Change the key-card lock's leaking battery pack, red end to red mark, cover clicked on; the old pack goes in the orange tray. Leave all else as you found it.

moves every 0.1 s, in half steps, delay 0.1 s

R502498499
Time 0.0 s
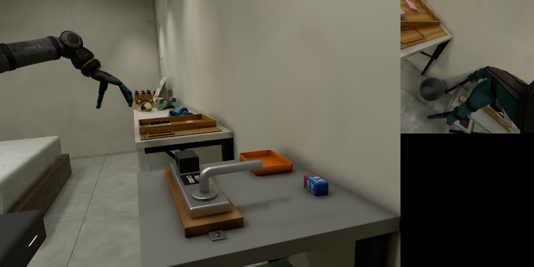C512 R428517470500600500599500517080t513490603i518589604m503590605e363492398

B505500500
B518500500
B535500500
B545500500
B545500500
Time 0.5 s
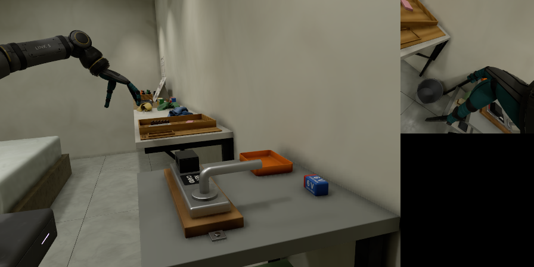C512 R440518472500600500599500517080t513490603i518589604m503590605e375492400

B536500500
B520500500
R497498497
hold
hold
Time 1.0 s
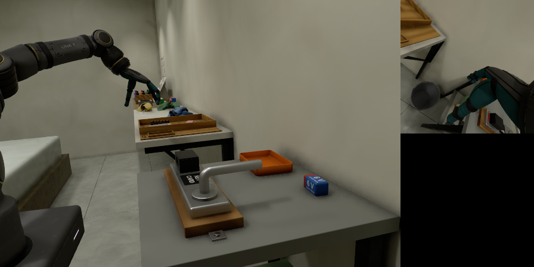C512 R449517474500600500599500517080t513490603i518589604m503590605e384492402

hold
hold
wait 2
Re509484490
Re516472481
Re523462475
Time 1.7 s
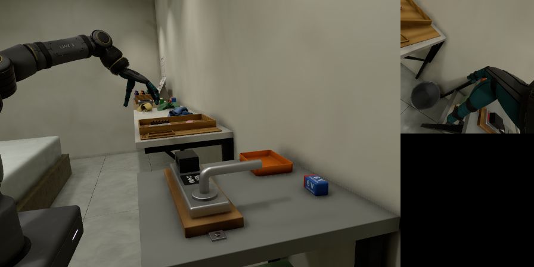C512 R449518474500600500599500517080t513490603i518589604m503590605e385490401

Re527462476
R505498491500494500500e521460470
R515502475500484500500e510454457
R527508454500470500500e501442436
R541516426500452500500
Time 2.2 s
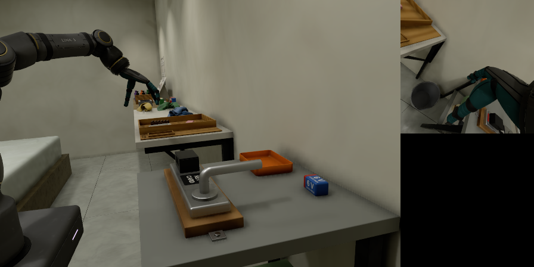C512 R450518472500600500598500520080t513490603i518589604m503590605e388482394

R554522403500438500500
R563528387500426500500
R567534379499420502500
R567536378499418502500
R567538378500418500500
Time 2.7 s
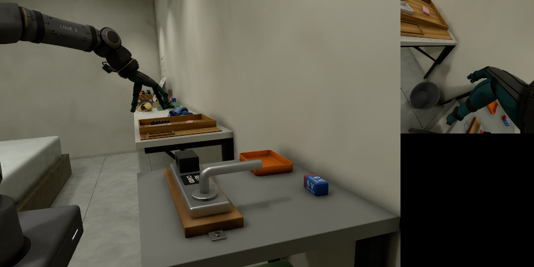C512 R459521456500600500584500554080t513490603i518589604m503590605e393469375

R568534376500418500500
R568532376500418500500e590500384
R568530376500418500500e596516388
R570530376500416500500e608534387
R570532374500416500500
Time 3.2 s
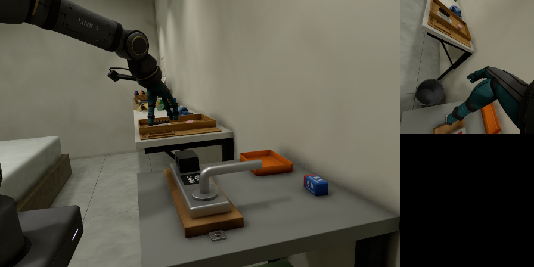C512 R473528431500600500540500592080t513490603i518589604m503590605e417466346

R570534376500418500500
R566534381500422500500
R558532396500430500500
R546526417498444499500
R533518443498462499500
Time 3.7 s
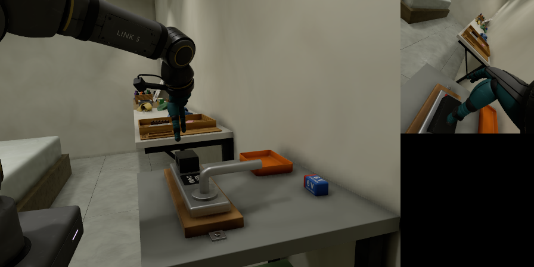C512 R485533410500600501494499600080t513490603i518589604m503590605e433476331

R518510466498478499500
hold
hold
hold
hold
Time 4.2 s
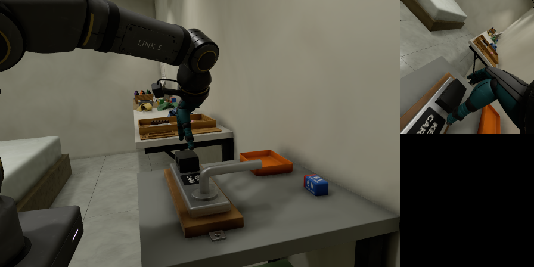C512 R489535403500600500476500597080t513490603i518589604m503590605e438482328

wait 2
R496520505t500505501i500495501m500495500
R492542508
R492558508i500495501m500495500
R495556505t500506500i500495500m500495500
R498540501t500506500i500495500m500495500
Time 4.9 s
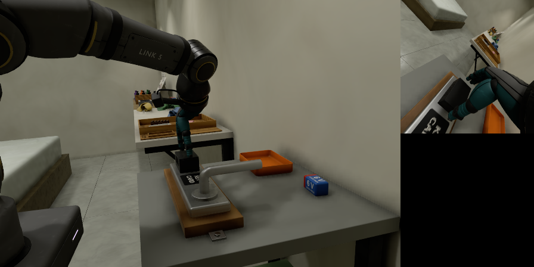C512 R488542404500600500476500597075t513495604i518583606m503584605e440483327

Ri500496500m500495500
Rt500505500i500496500m500495500
Rt500506500i500501500m500495500
Rt500503500i500501500m499500500
Rt500515500i500491501m500496500
Rt501529497i500480500m500490499
Rt503540492i499472498m501484498
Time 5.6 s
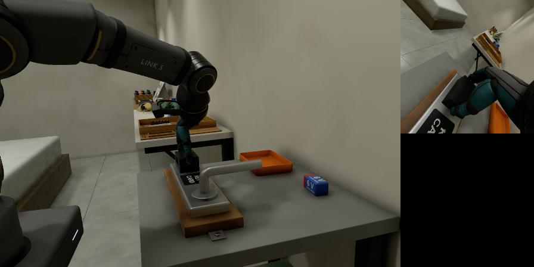C512 R487545404500600500476500597064t513503604i518579606m503580605e440483327

hold
Rt503540491i499473497m500484498
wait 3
R500486500
R500470500
R500444500
R503428497502502501500
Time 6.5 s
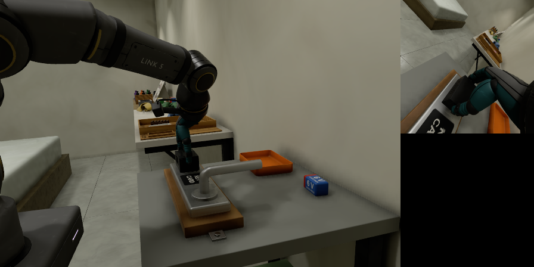C512 R487543404500600500476500597061t513504605i517578605m503578605e439482327

R517432492499510502500
R533450484499522502500
R559480473499540502500
R584508461500558500500
R603532452500572500500
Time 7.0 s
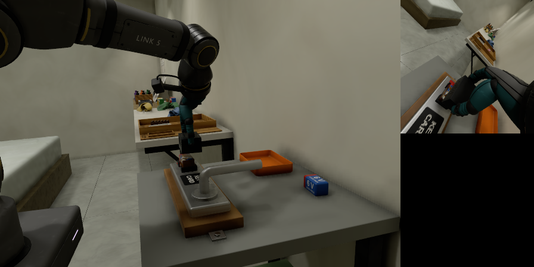C512 R493533402499600500489500599061t513504605i517578605m503578605e437480329

R614550449501580498500
R616562447501582498500
R612572448501578498500
R591576457501564498500
R565576466501546498500
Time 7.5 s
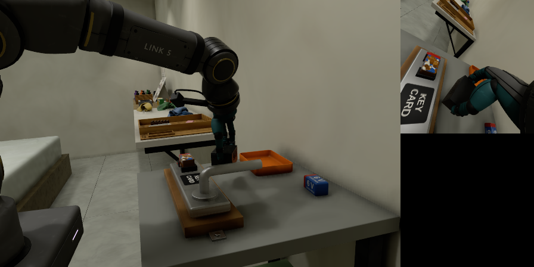C512 R513543393499600500538500593061t513504605i517578605m503578605e440481330

R539566480
R519554491
R507534496498506499500
hold
hold
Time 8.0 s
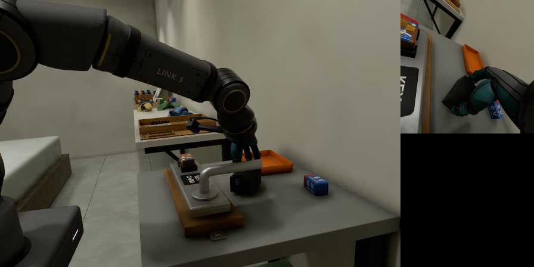C512 R520554390500600500552500586061t513504605i517578605m503578605e443484331

R500502500
hold
hold
Rt500521498i500486500m500492500
R501498498t499500500i500499500m500499500
Rt500499500i500501500m500501500
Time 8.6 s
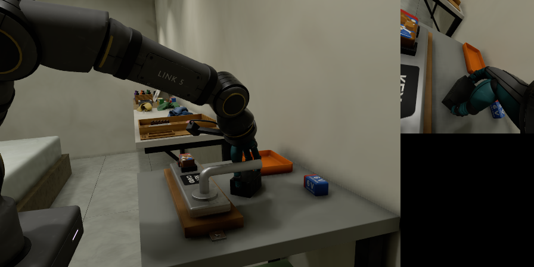C512 R520555390500600500552501585062t513503604i517578605m503578605e443484331

Rt500499500i500502500m500502500
R500498500t501500500i500502500m500503500
Rt501499500i500503500m500503500
Rt500490499i500507500m500507500
Ri500508499m500508500
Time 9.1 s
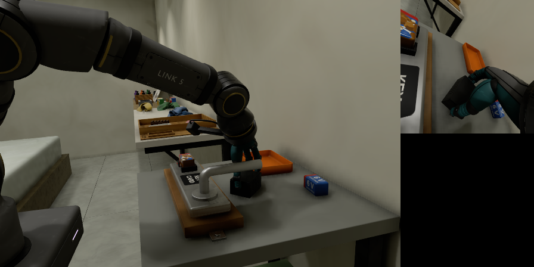C512 R520555390500600500552500585069t513500604i517582605m503582605e443484331

Rt500494500i500504499m500504500
R500496500i500499500m501500500
R500480500t500502501i500498501m501497501
R495462503500504500500
R483446508500512500500m500499500
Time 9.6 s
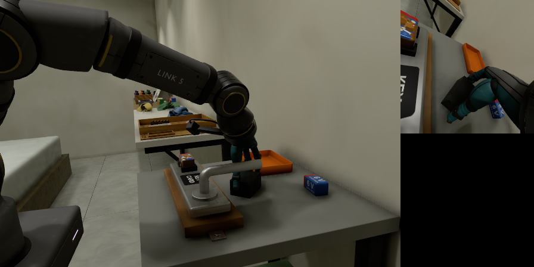C512 R520553390500600500552500585080t513492604i517584606m504586605e442483331

R469442514500522500500
R465454515500524500500
R467470514500522500500
R479486509
R488494505502508501500
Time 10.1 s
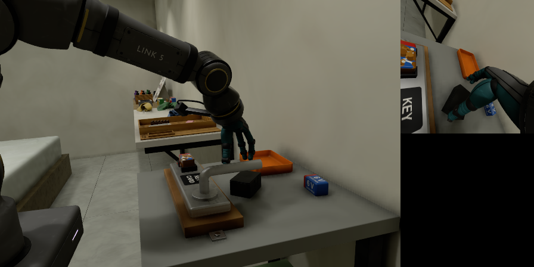C512 R515545392500600500562500578079t513493604i517585606m504586605e433475336

hold
hold
R500500500500500500500
hold
R498498499500502500500t500502500i500499500m500497500
R488486505500510500500t500505500i500497500m500495500
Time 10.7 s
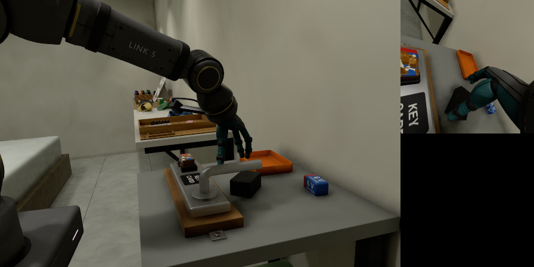C512 R514545393500600500564500577078t513494605i517585606m504585605e433475336

R472476513500520500500i500497500m500495500
R443470528500540500500t500504500i500497500m500495500
R416474539500558500500t500504500i500497500m500495500
R397482548500572500500t500504500i500497500m500495500
R389492550500576500500t500504500i500497500m500495500
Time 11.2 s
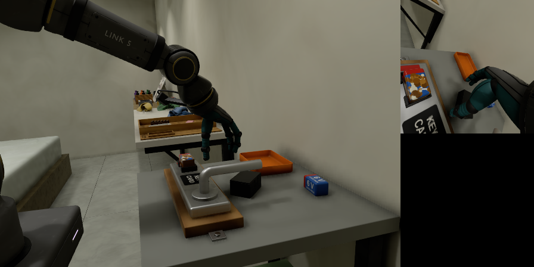C512 R503540398500600500582500558064t513501605i517579606m504577605e417466348

R400506545500570500500t500504500i500497500m500495500
R417522537500560500500t500504500i500497500m500495500e393506593
R446534522500540500500t500504500m500495500e439508564
R470542510t500504500i500497500m500495500e474508541
R489532503t500504500m500495500
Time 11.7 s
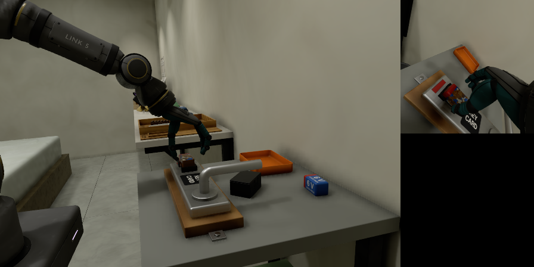C512 R488543405501600500597499526055t513506605i517576606m504570605e399466363

Rt500504500i500497500m500495500
R500508500t500504500i500497500m500495500
R501502498t500504500m500495500
Rt500504500i501497500m500495500
Rt500504500i501497500m500495500
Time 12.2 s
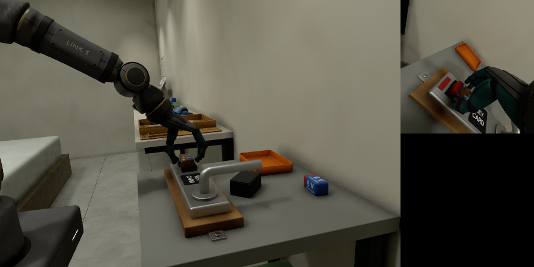C512 R487546405500600500597500524042t513512605i517571606m504562605e398466365

Rt500504500i500497500m500495500
Rt500504500i500496500m500495500
Rt500504500i500496500m500495500
Rt500504500i500495500m499500500
Rt500505500i500494500m500501500
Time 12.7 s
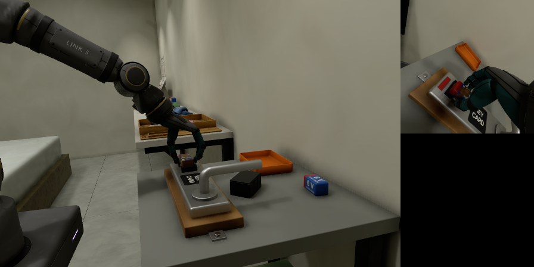C512 R487546405500600500597500524032t513517605i518566606m504558606e398466365

Rt500505500i500494500
Rt499500500i500493500
Ri500493500
Ri500493500
Rt500507499i500497499m500498499
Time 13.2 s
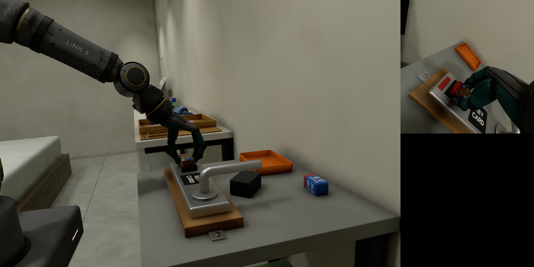C512 R488546405500600500597500524027t513518605i518557606m504559606e398466365

Rt501513497i500493497m500496498
Rt502518495i499490496m500494498
Rt501517495i499488496
hold
hold
R502498499
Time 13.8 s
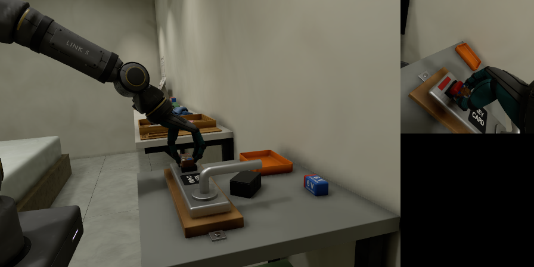C512 R487546405500600500597500524024t512521604i517557605m504558605e398466365

hold
hold
hold
R502480499
R504462499500502500500
R521448506500504500500
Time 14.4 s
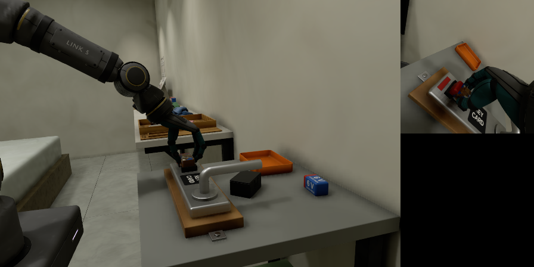C512 R488545405500600500597500524024t512521604i517557605m504558605e398466365

R539446511500508500500
R556460516500510500500e543502510
R564476518500512500500e545508531
R565492520500512500500e540516557
R565502520500512500500e536524572
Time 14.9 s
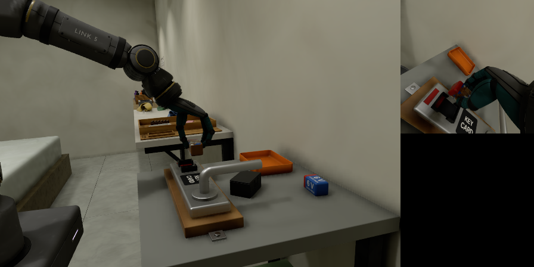C512 R495537407500600500598500519024t512521604i517557605m504558605e403467369

R577510523502514501500e544536589
R599520532502520501500e565554601
R622528538502524501500
R639534545500526500500
R645538545500526500500
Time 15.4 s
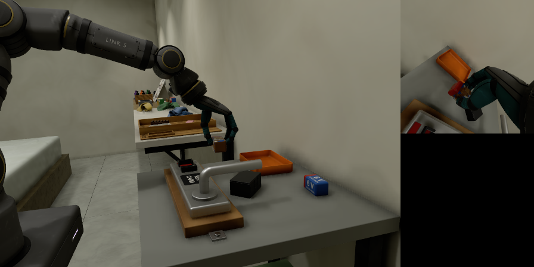C512 R512539413500600500600500507024t512521604i517557605m504558605e416477387

R643538544502526499500
R628534540502524499500
R604528531502520499500
R571520522
R540510511501508498500
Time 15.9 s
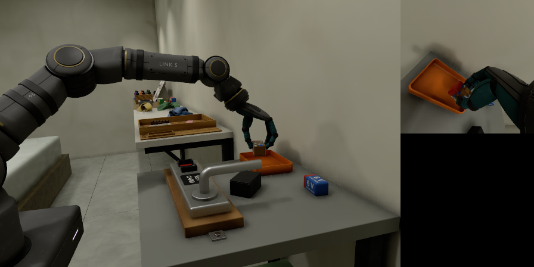C512 R535545421499600500600501492024t512521604i517557605m504558605e434495395

hold
R506498502
hold
hold
Ri500489497m500494498
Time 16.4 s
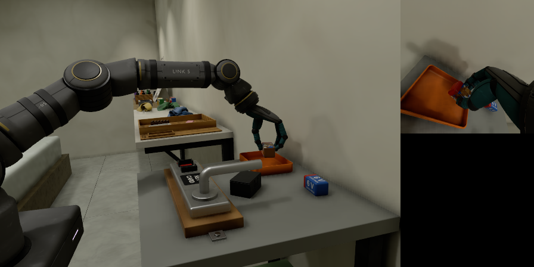C512 R540547422500600500599500489024t512521604i518557605m504558605e440501395

hold
hold
hold
R499498498
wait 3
R498508499
R496520501
R496534501
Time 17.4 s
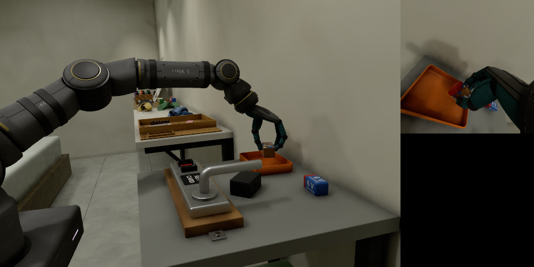C512 R540547422500600500599500489024t512521604i518557605m504558605e440501395

R498542501
R498540499
R499532498
R501520498
hold
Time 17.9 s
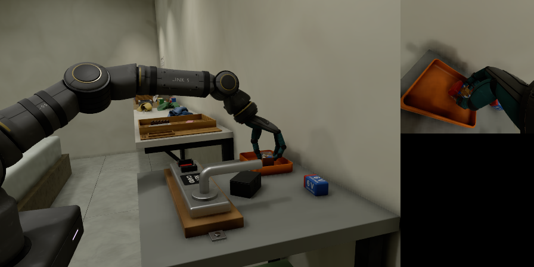C512 R539554423500600500599500489024t512521604i518557605m504558605e439502397

hold
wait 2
Rt501508498i500495499m500497499
R501496498t500501500i500499500m500499500
Rt500499500i500501500m500501500
Rt500499500i500502500m500502500
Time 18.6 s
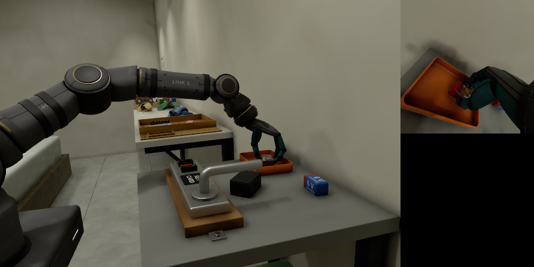C512 R539555423500600500599500489027t512519604i518558605m504559605e439502397

Rt500499500i500502500m500503500
R499496498t500498500i500503500m500503500
R502482494t500492500i500508500m500508500
R503466488t500490500i500510500m500509500
R513448466500494500500
R523442440500490500500t501496500e514474473
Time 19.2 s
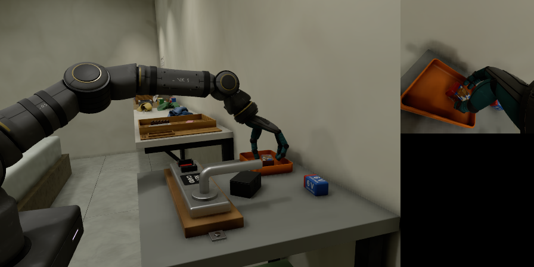C512 R540551421500600500599500489046t512510605i518568605m504569605e439501396

R537452413500484500500e521474462
R545470390500482500500e528482460
R551488377500480500500e537490456
R553500369500478500500e542500454
R552506371500478500500e544508452
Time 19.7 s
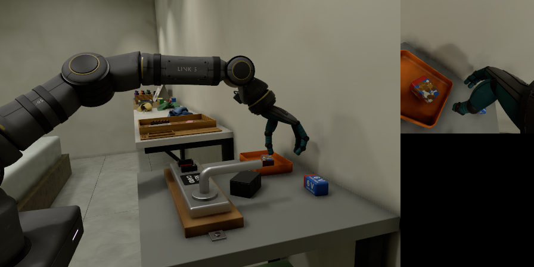C512 R548545402500600500600500501048t513509605i518570605m504570605e444498389

R550508381500480500500e546516453
R541506404502484501500e539518457
R531504428500488500500e532518467
R519504455
R508502477501496498500
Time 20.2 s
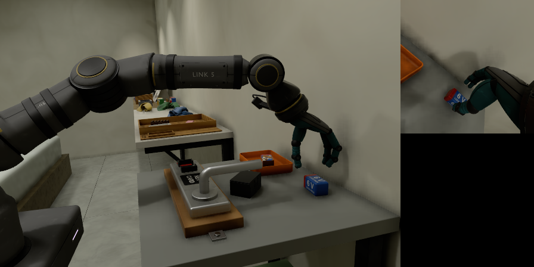C512 R555547386500600500599501511048t513509605i518570605m504570605e451500382

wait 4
R501498498
hold
hold
hold
R498520499t500504500i500497500m500497500
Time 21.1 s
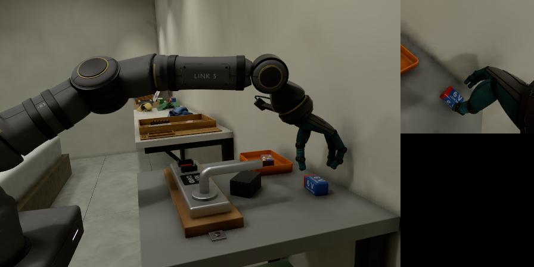C512 R556547384500600500599500512048t513509605i518570605m504570605e452501381

R498540501t500506500i500495500m500495500
R498554501t500506500
R499552502t500505500i500495500m500495500
R500536500t500504500i500495500m500495500
Rt500504500i500495500m500495500
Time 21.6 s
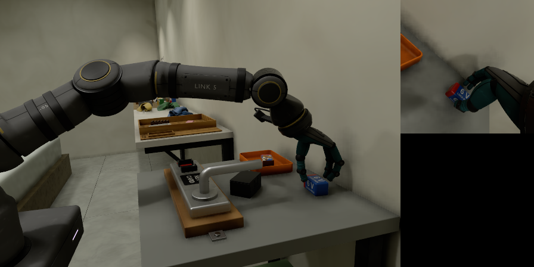C512 R556554384500600500599500512036t513515605i518564605m504564605e452502382

Rt500504500i500495500m500495500
Rt500504500i500495500m500495500
Rt500504500i500495500m500495500
Rt499500500i500494500m500495500
Rt500504499i499497499m500499499
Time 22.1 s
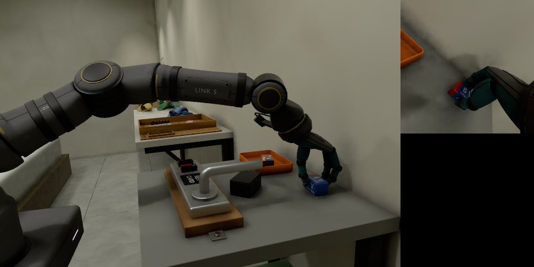C512 R556556384500600500599500512026t513518605i518557606m504557606e452503382

Rt500510498i499495499m500499499
Rt501516496i499494497m500498498
Ri500493498m500497499
Rt501515497i500491498m500495499
Rt501514497i500490498m500494499
R498496499
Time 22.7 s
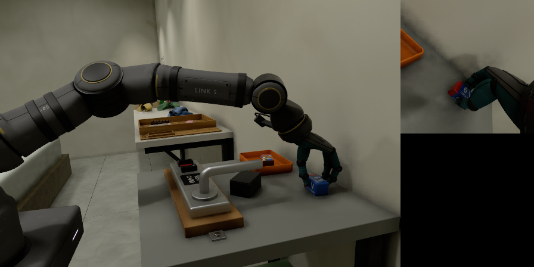C512 R556556384500600500599500512024t513520604i518557605m503558605e452503382

R491482502
R478462506
R446446516500498500500
R412438525500496500500
R380446535499494502500
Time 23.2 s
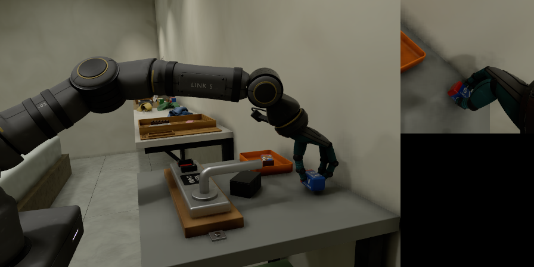C512 R552551385501600500599499512024t513520605i518557606m503557606e446496385

R363456539499492502500
R353466542499492502500
R349472543499492502500
R346474544499492502500
R346476544501492504500
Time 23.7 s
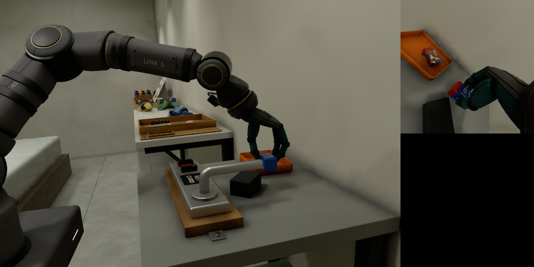C512 R529543392501600500599499516024t513520605i518557606m503557606e426483389

R347478543501492504500
R349480541501492504500
R358482539499492502500
R374488536499492502500
R406500526
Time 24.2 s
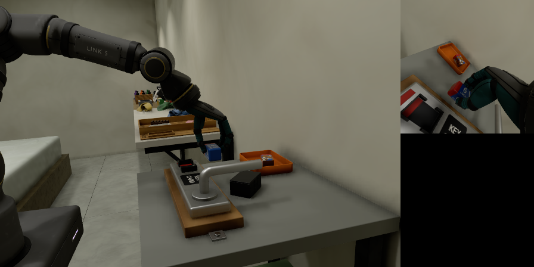C512 R498539401501600500598499522024t513520605i518557606m503557606e395474384

R439510516
R469512508
hold
hold
hold
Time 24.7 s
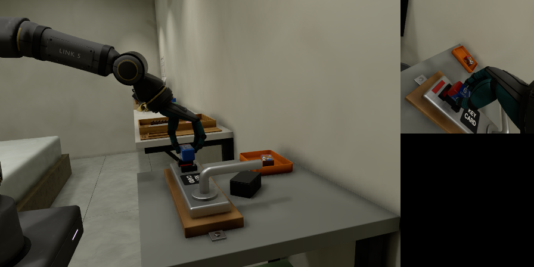C512 R488540404500600500597500524024t513520605i518557606m503557606e388474383

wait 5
R502500501
hold
hold
hold
hold
R502504499
R502510501500502500500
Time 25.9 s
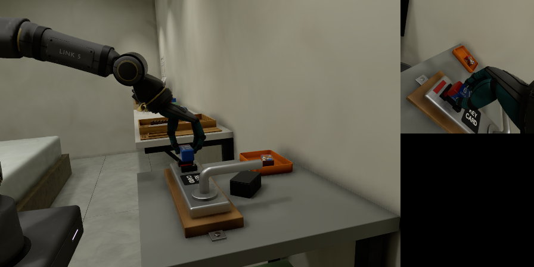C512 R488540405500600500597500524024t513520605i518557606m503557606e388474383

R502516501
R500520500
R501522498
R501522498
R502520499t502514497
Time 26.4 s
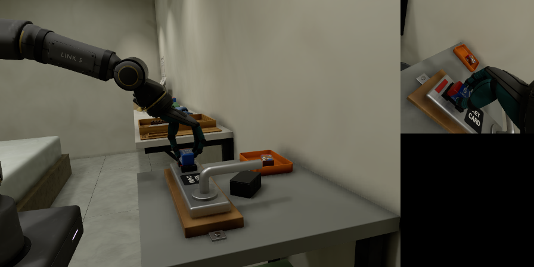C512 R488544405500600500597500523024t513520605i518557606m503557606e389474384

R502516499
R502510499
R501506498
hold
hold
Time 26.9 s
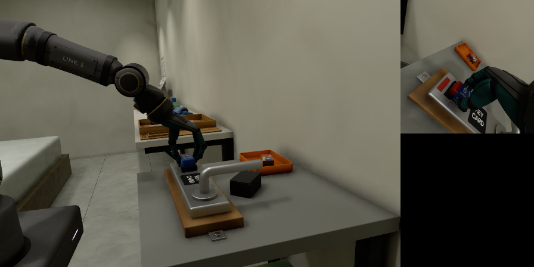C512 R488546405500600500597500523026t513518605i518557606m503557605e390474384

hold
Rt501507499i500496499m500498499
R501502498t500499500i500499500m500499500
Ri500501500m500501500
Rt500499500i500502500m500502500
Rt500498500i500502500m500503500
Rt500497500i500503500m500503500
Rt500492500i500508500m500508500
R502496499t500488500i500513500m500513500
R509484496500494500500t500485500i500517500m500516500
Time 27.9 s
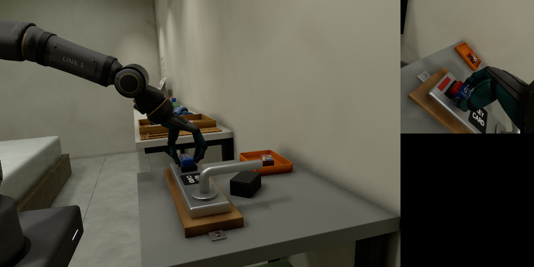C512 R488546405500600500597500523037t513513605i518563606m503563606e390474384

R519470491500488500500t500483500i500518500m500518500e517488482
R544464477499470502500t500483498i500514499m500518499e556468449
R568466465499452502500t500489498i500511498e596456415
R584474459501442502500e616460405
R587478456502440499500m500502500e610478433
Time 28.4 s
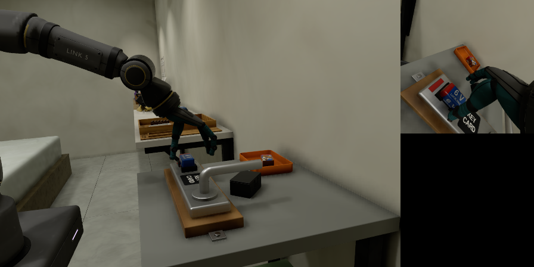C512 R494542402499600499592502538080t513492604i518586605m503588605e401469374

R587484458503440497500e602502476
R589492456503440497500e603522512
R594506453502436499500
R596520452502436499500
R580532458502444499500e619564529
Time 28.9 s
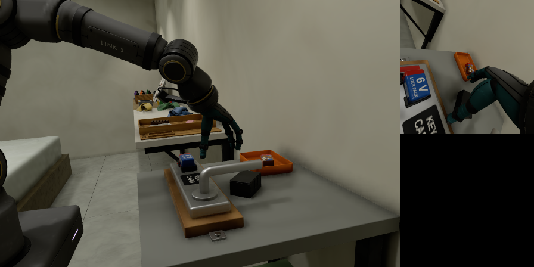C512 R509540395499600499573501568080t513490603i518588604m503589605e417470373

R559538467502460499500e592558526
R533532478502476499500e557542520
hold
hold
hold
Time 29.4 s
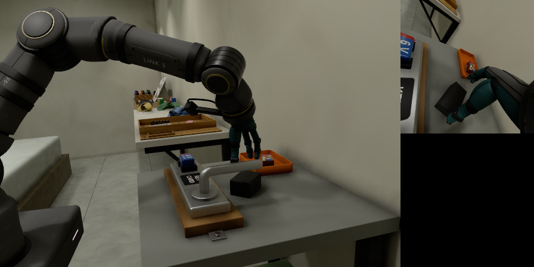C512 R520546390500600500552500585080t513490603i518588604m503589605e434480378

hold
hold
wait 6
R500522500t500509501i500491501m500495500e506510510
R500542500e511520520
R500556500t500508501m500495500e514524523
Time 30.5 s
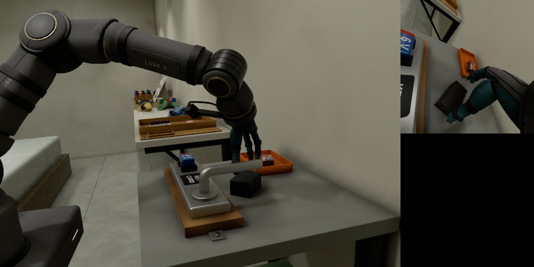C512 R520548390500600500552500585074t513497604i518581605m503585605e435481379

R501552498t500506500i500494500m500495500
R501536498t500506500i500494500m500495500
Rt500501500i500494500m500495500
Ri499500500m500495500
Rm500495500
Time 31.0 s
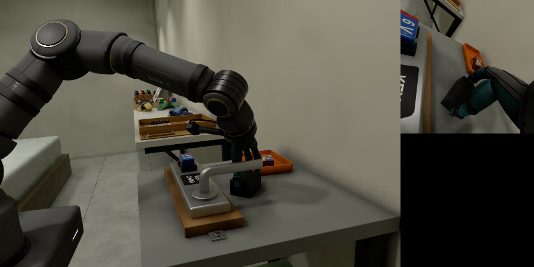C512 R520555390500600500552500585066t513499604i518577605m503578605e436484382

R501502498m500495500
Rt500508501i500494501m500498500
Rt500521500i500486500m500495500
Rt501532497i500479499m500491499
Rt501534496i500478498m500489499
Rt502533496
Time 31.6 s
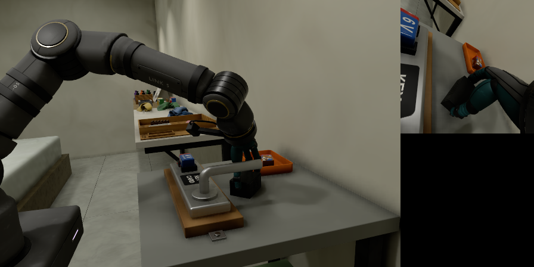C512 R520555390500600500552500585062t513502605i518576605m503577605e436484382

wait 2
R501488498
R500474500
R498454499
R496440501
R496442501
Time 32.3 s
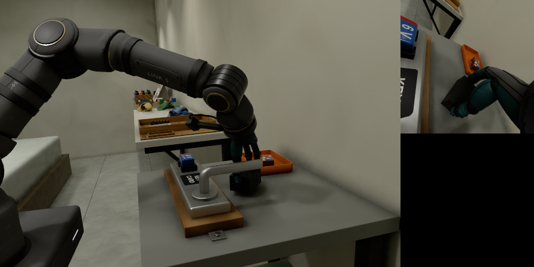C512 R520551390500600500552500585062t513502605i518576605m503577605e435483381

R496452501
R498468501
hold
hold
hold
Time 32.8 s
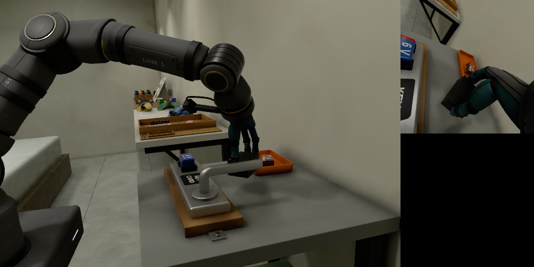C512 R519544390500600500552500585062t513502605i518576605m503577605e433481380

hold
R484492506500488500500
R465484513500474500500
R436470528500454500500
R413460538500438500500
R395452548499426502500
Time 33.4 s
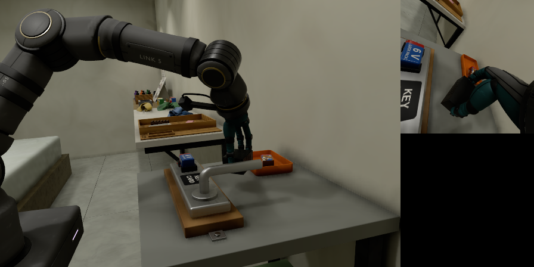C512 R515542392500600500543500590062t513502605i518576605m503577605e431479380

R386450551499418502500
R387458549501418502500
R394472545501424502500
R418500535501440502500
R443522526499458502500e489494495
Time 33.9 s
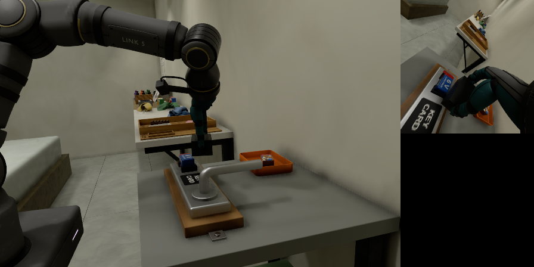C512 R495534401500600500495500600062t513502605i518576605m503577605e422473376

R467540514499476502500
R484544506
R494532500
hold
hold
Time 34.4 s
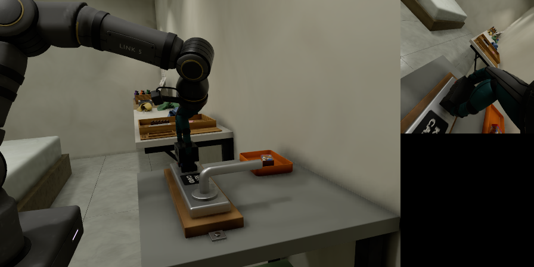C512 R487540404500600500477500597062t513502605i518576605m503577605e421473376

hold
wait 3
R502502501
R502506501t503532496i499478498
R502510501
R502514501
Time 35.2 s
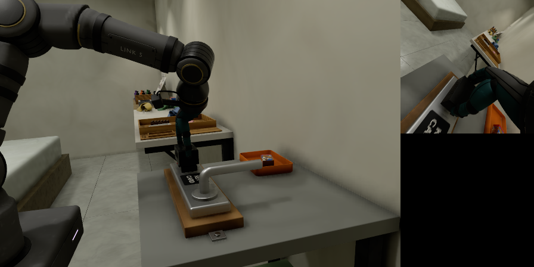C512 R487541405500600500477500597062t513502605i518576605m503577605e422473377

R500518500
R501518498
hold
R501506498
hold
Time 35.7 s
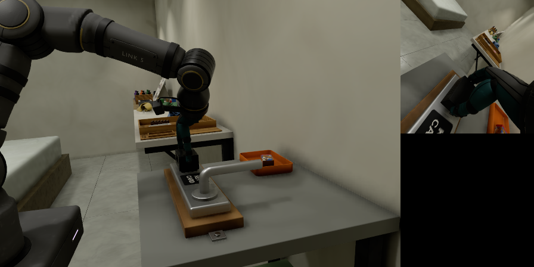C512 R487544405500600500477500597062t514502605i517576605m503577605e422474377

hold
hold
R501506498
R501512498
R501518498
R501520498
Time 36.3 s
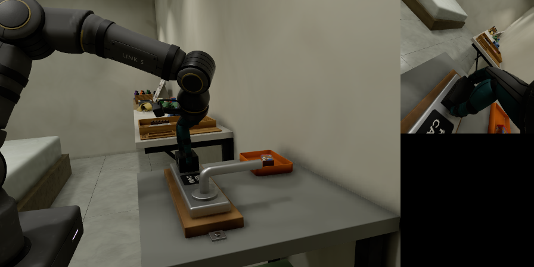C512 R487545405500600500477500597062t514502605i517576605m503576605e423474378

hold
Rt501532496m501489500
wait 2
R501508498
R501500498
R501496498
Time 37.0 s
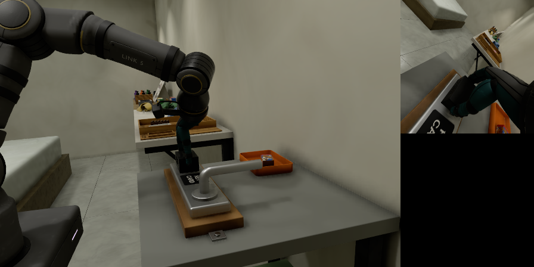C512 R487545405500600500477500597062t514502605i517576605m504577605e423474378

R502492499
hold
hold
R501494498
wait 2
R501494498t500525498i500483499m500492499
R501492498t500509500i500494500m500497500
Rt500499500i500501500m500501500
Rt500499500i500501500m500501500
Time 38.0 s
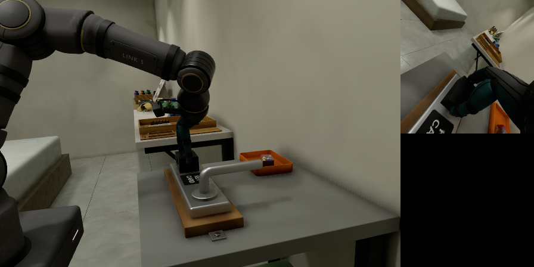C512 R487545405500600500477500597063t514501605i518577605m504577606e422474378

Rt500498500i500502500m500502500
R501496498t500498500i500502500m500502500
R499484498t500495500i500506500m500506500
R495466495t499492499i500507500m500509500
R488438490i500506500
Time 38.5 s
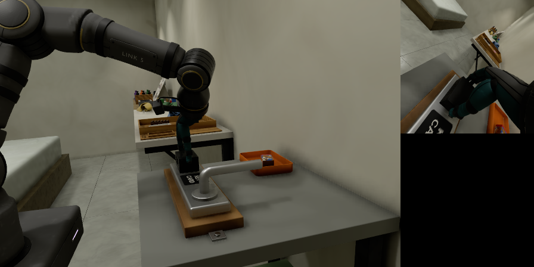C512 R487543405500600500477500597074t514496605i518583605m504582606e422473377

R479414486i500504499
R470400479500498500500
R465398476e457466432
R467414476
R474436480i500503499
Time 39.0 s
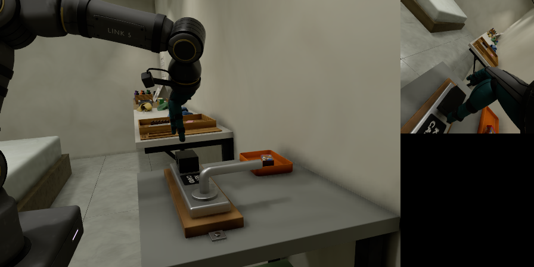C512 R483527402500600500476500597080t513491604i518585606m504588606e415468367

R483462487
hold
R497492497
hold
hold
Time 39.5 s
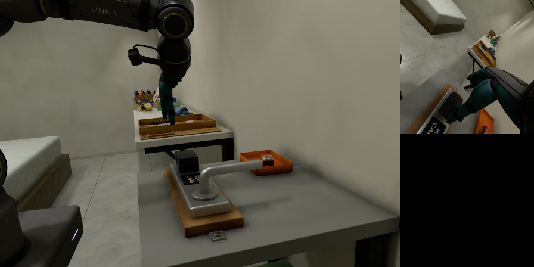C512 R480520400500600500476500597080t513491604i518586605m504588606e413466363

hold
hold
hold
hold
hold
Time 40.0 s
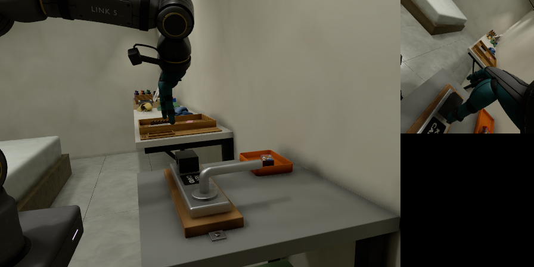C512 R480520400500600500476500597080t513491604i518586605m504588606e413466363

hold
hold
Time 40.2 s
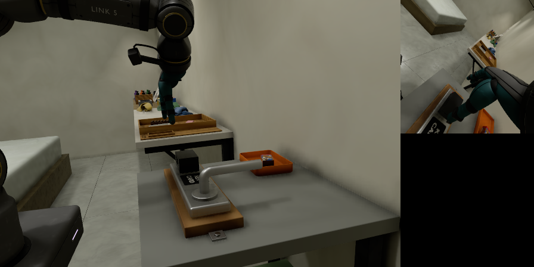C512 R480520400500600500476500597080t513491604i518587605m504588606e413466363

hold
hold
hold
hold
hold
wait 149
done
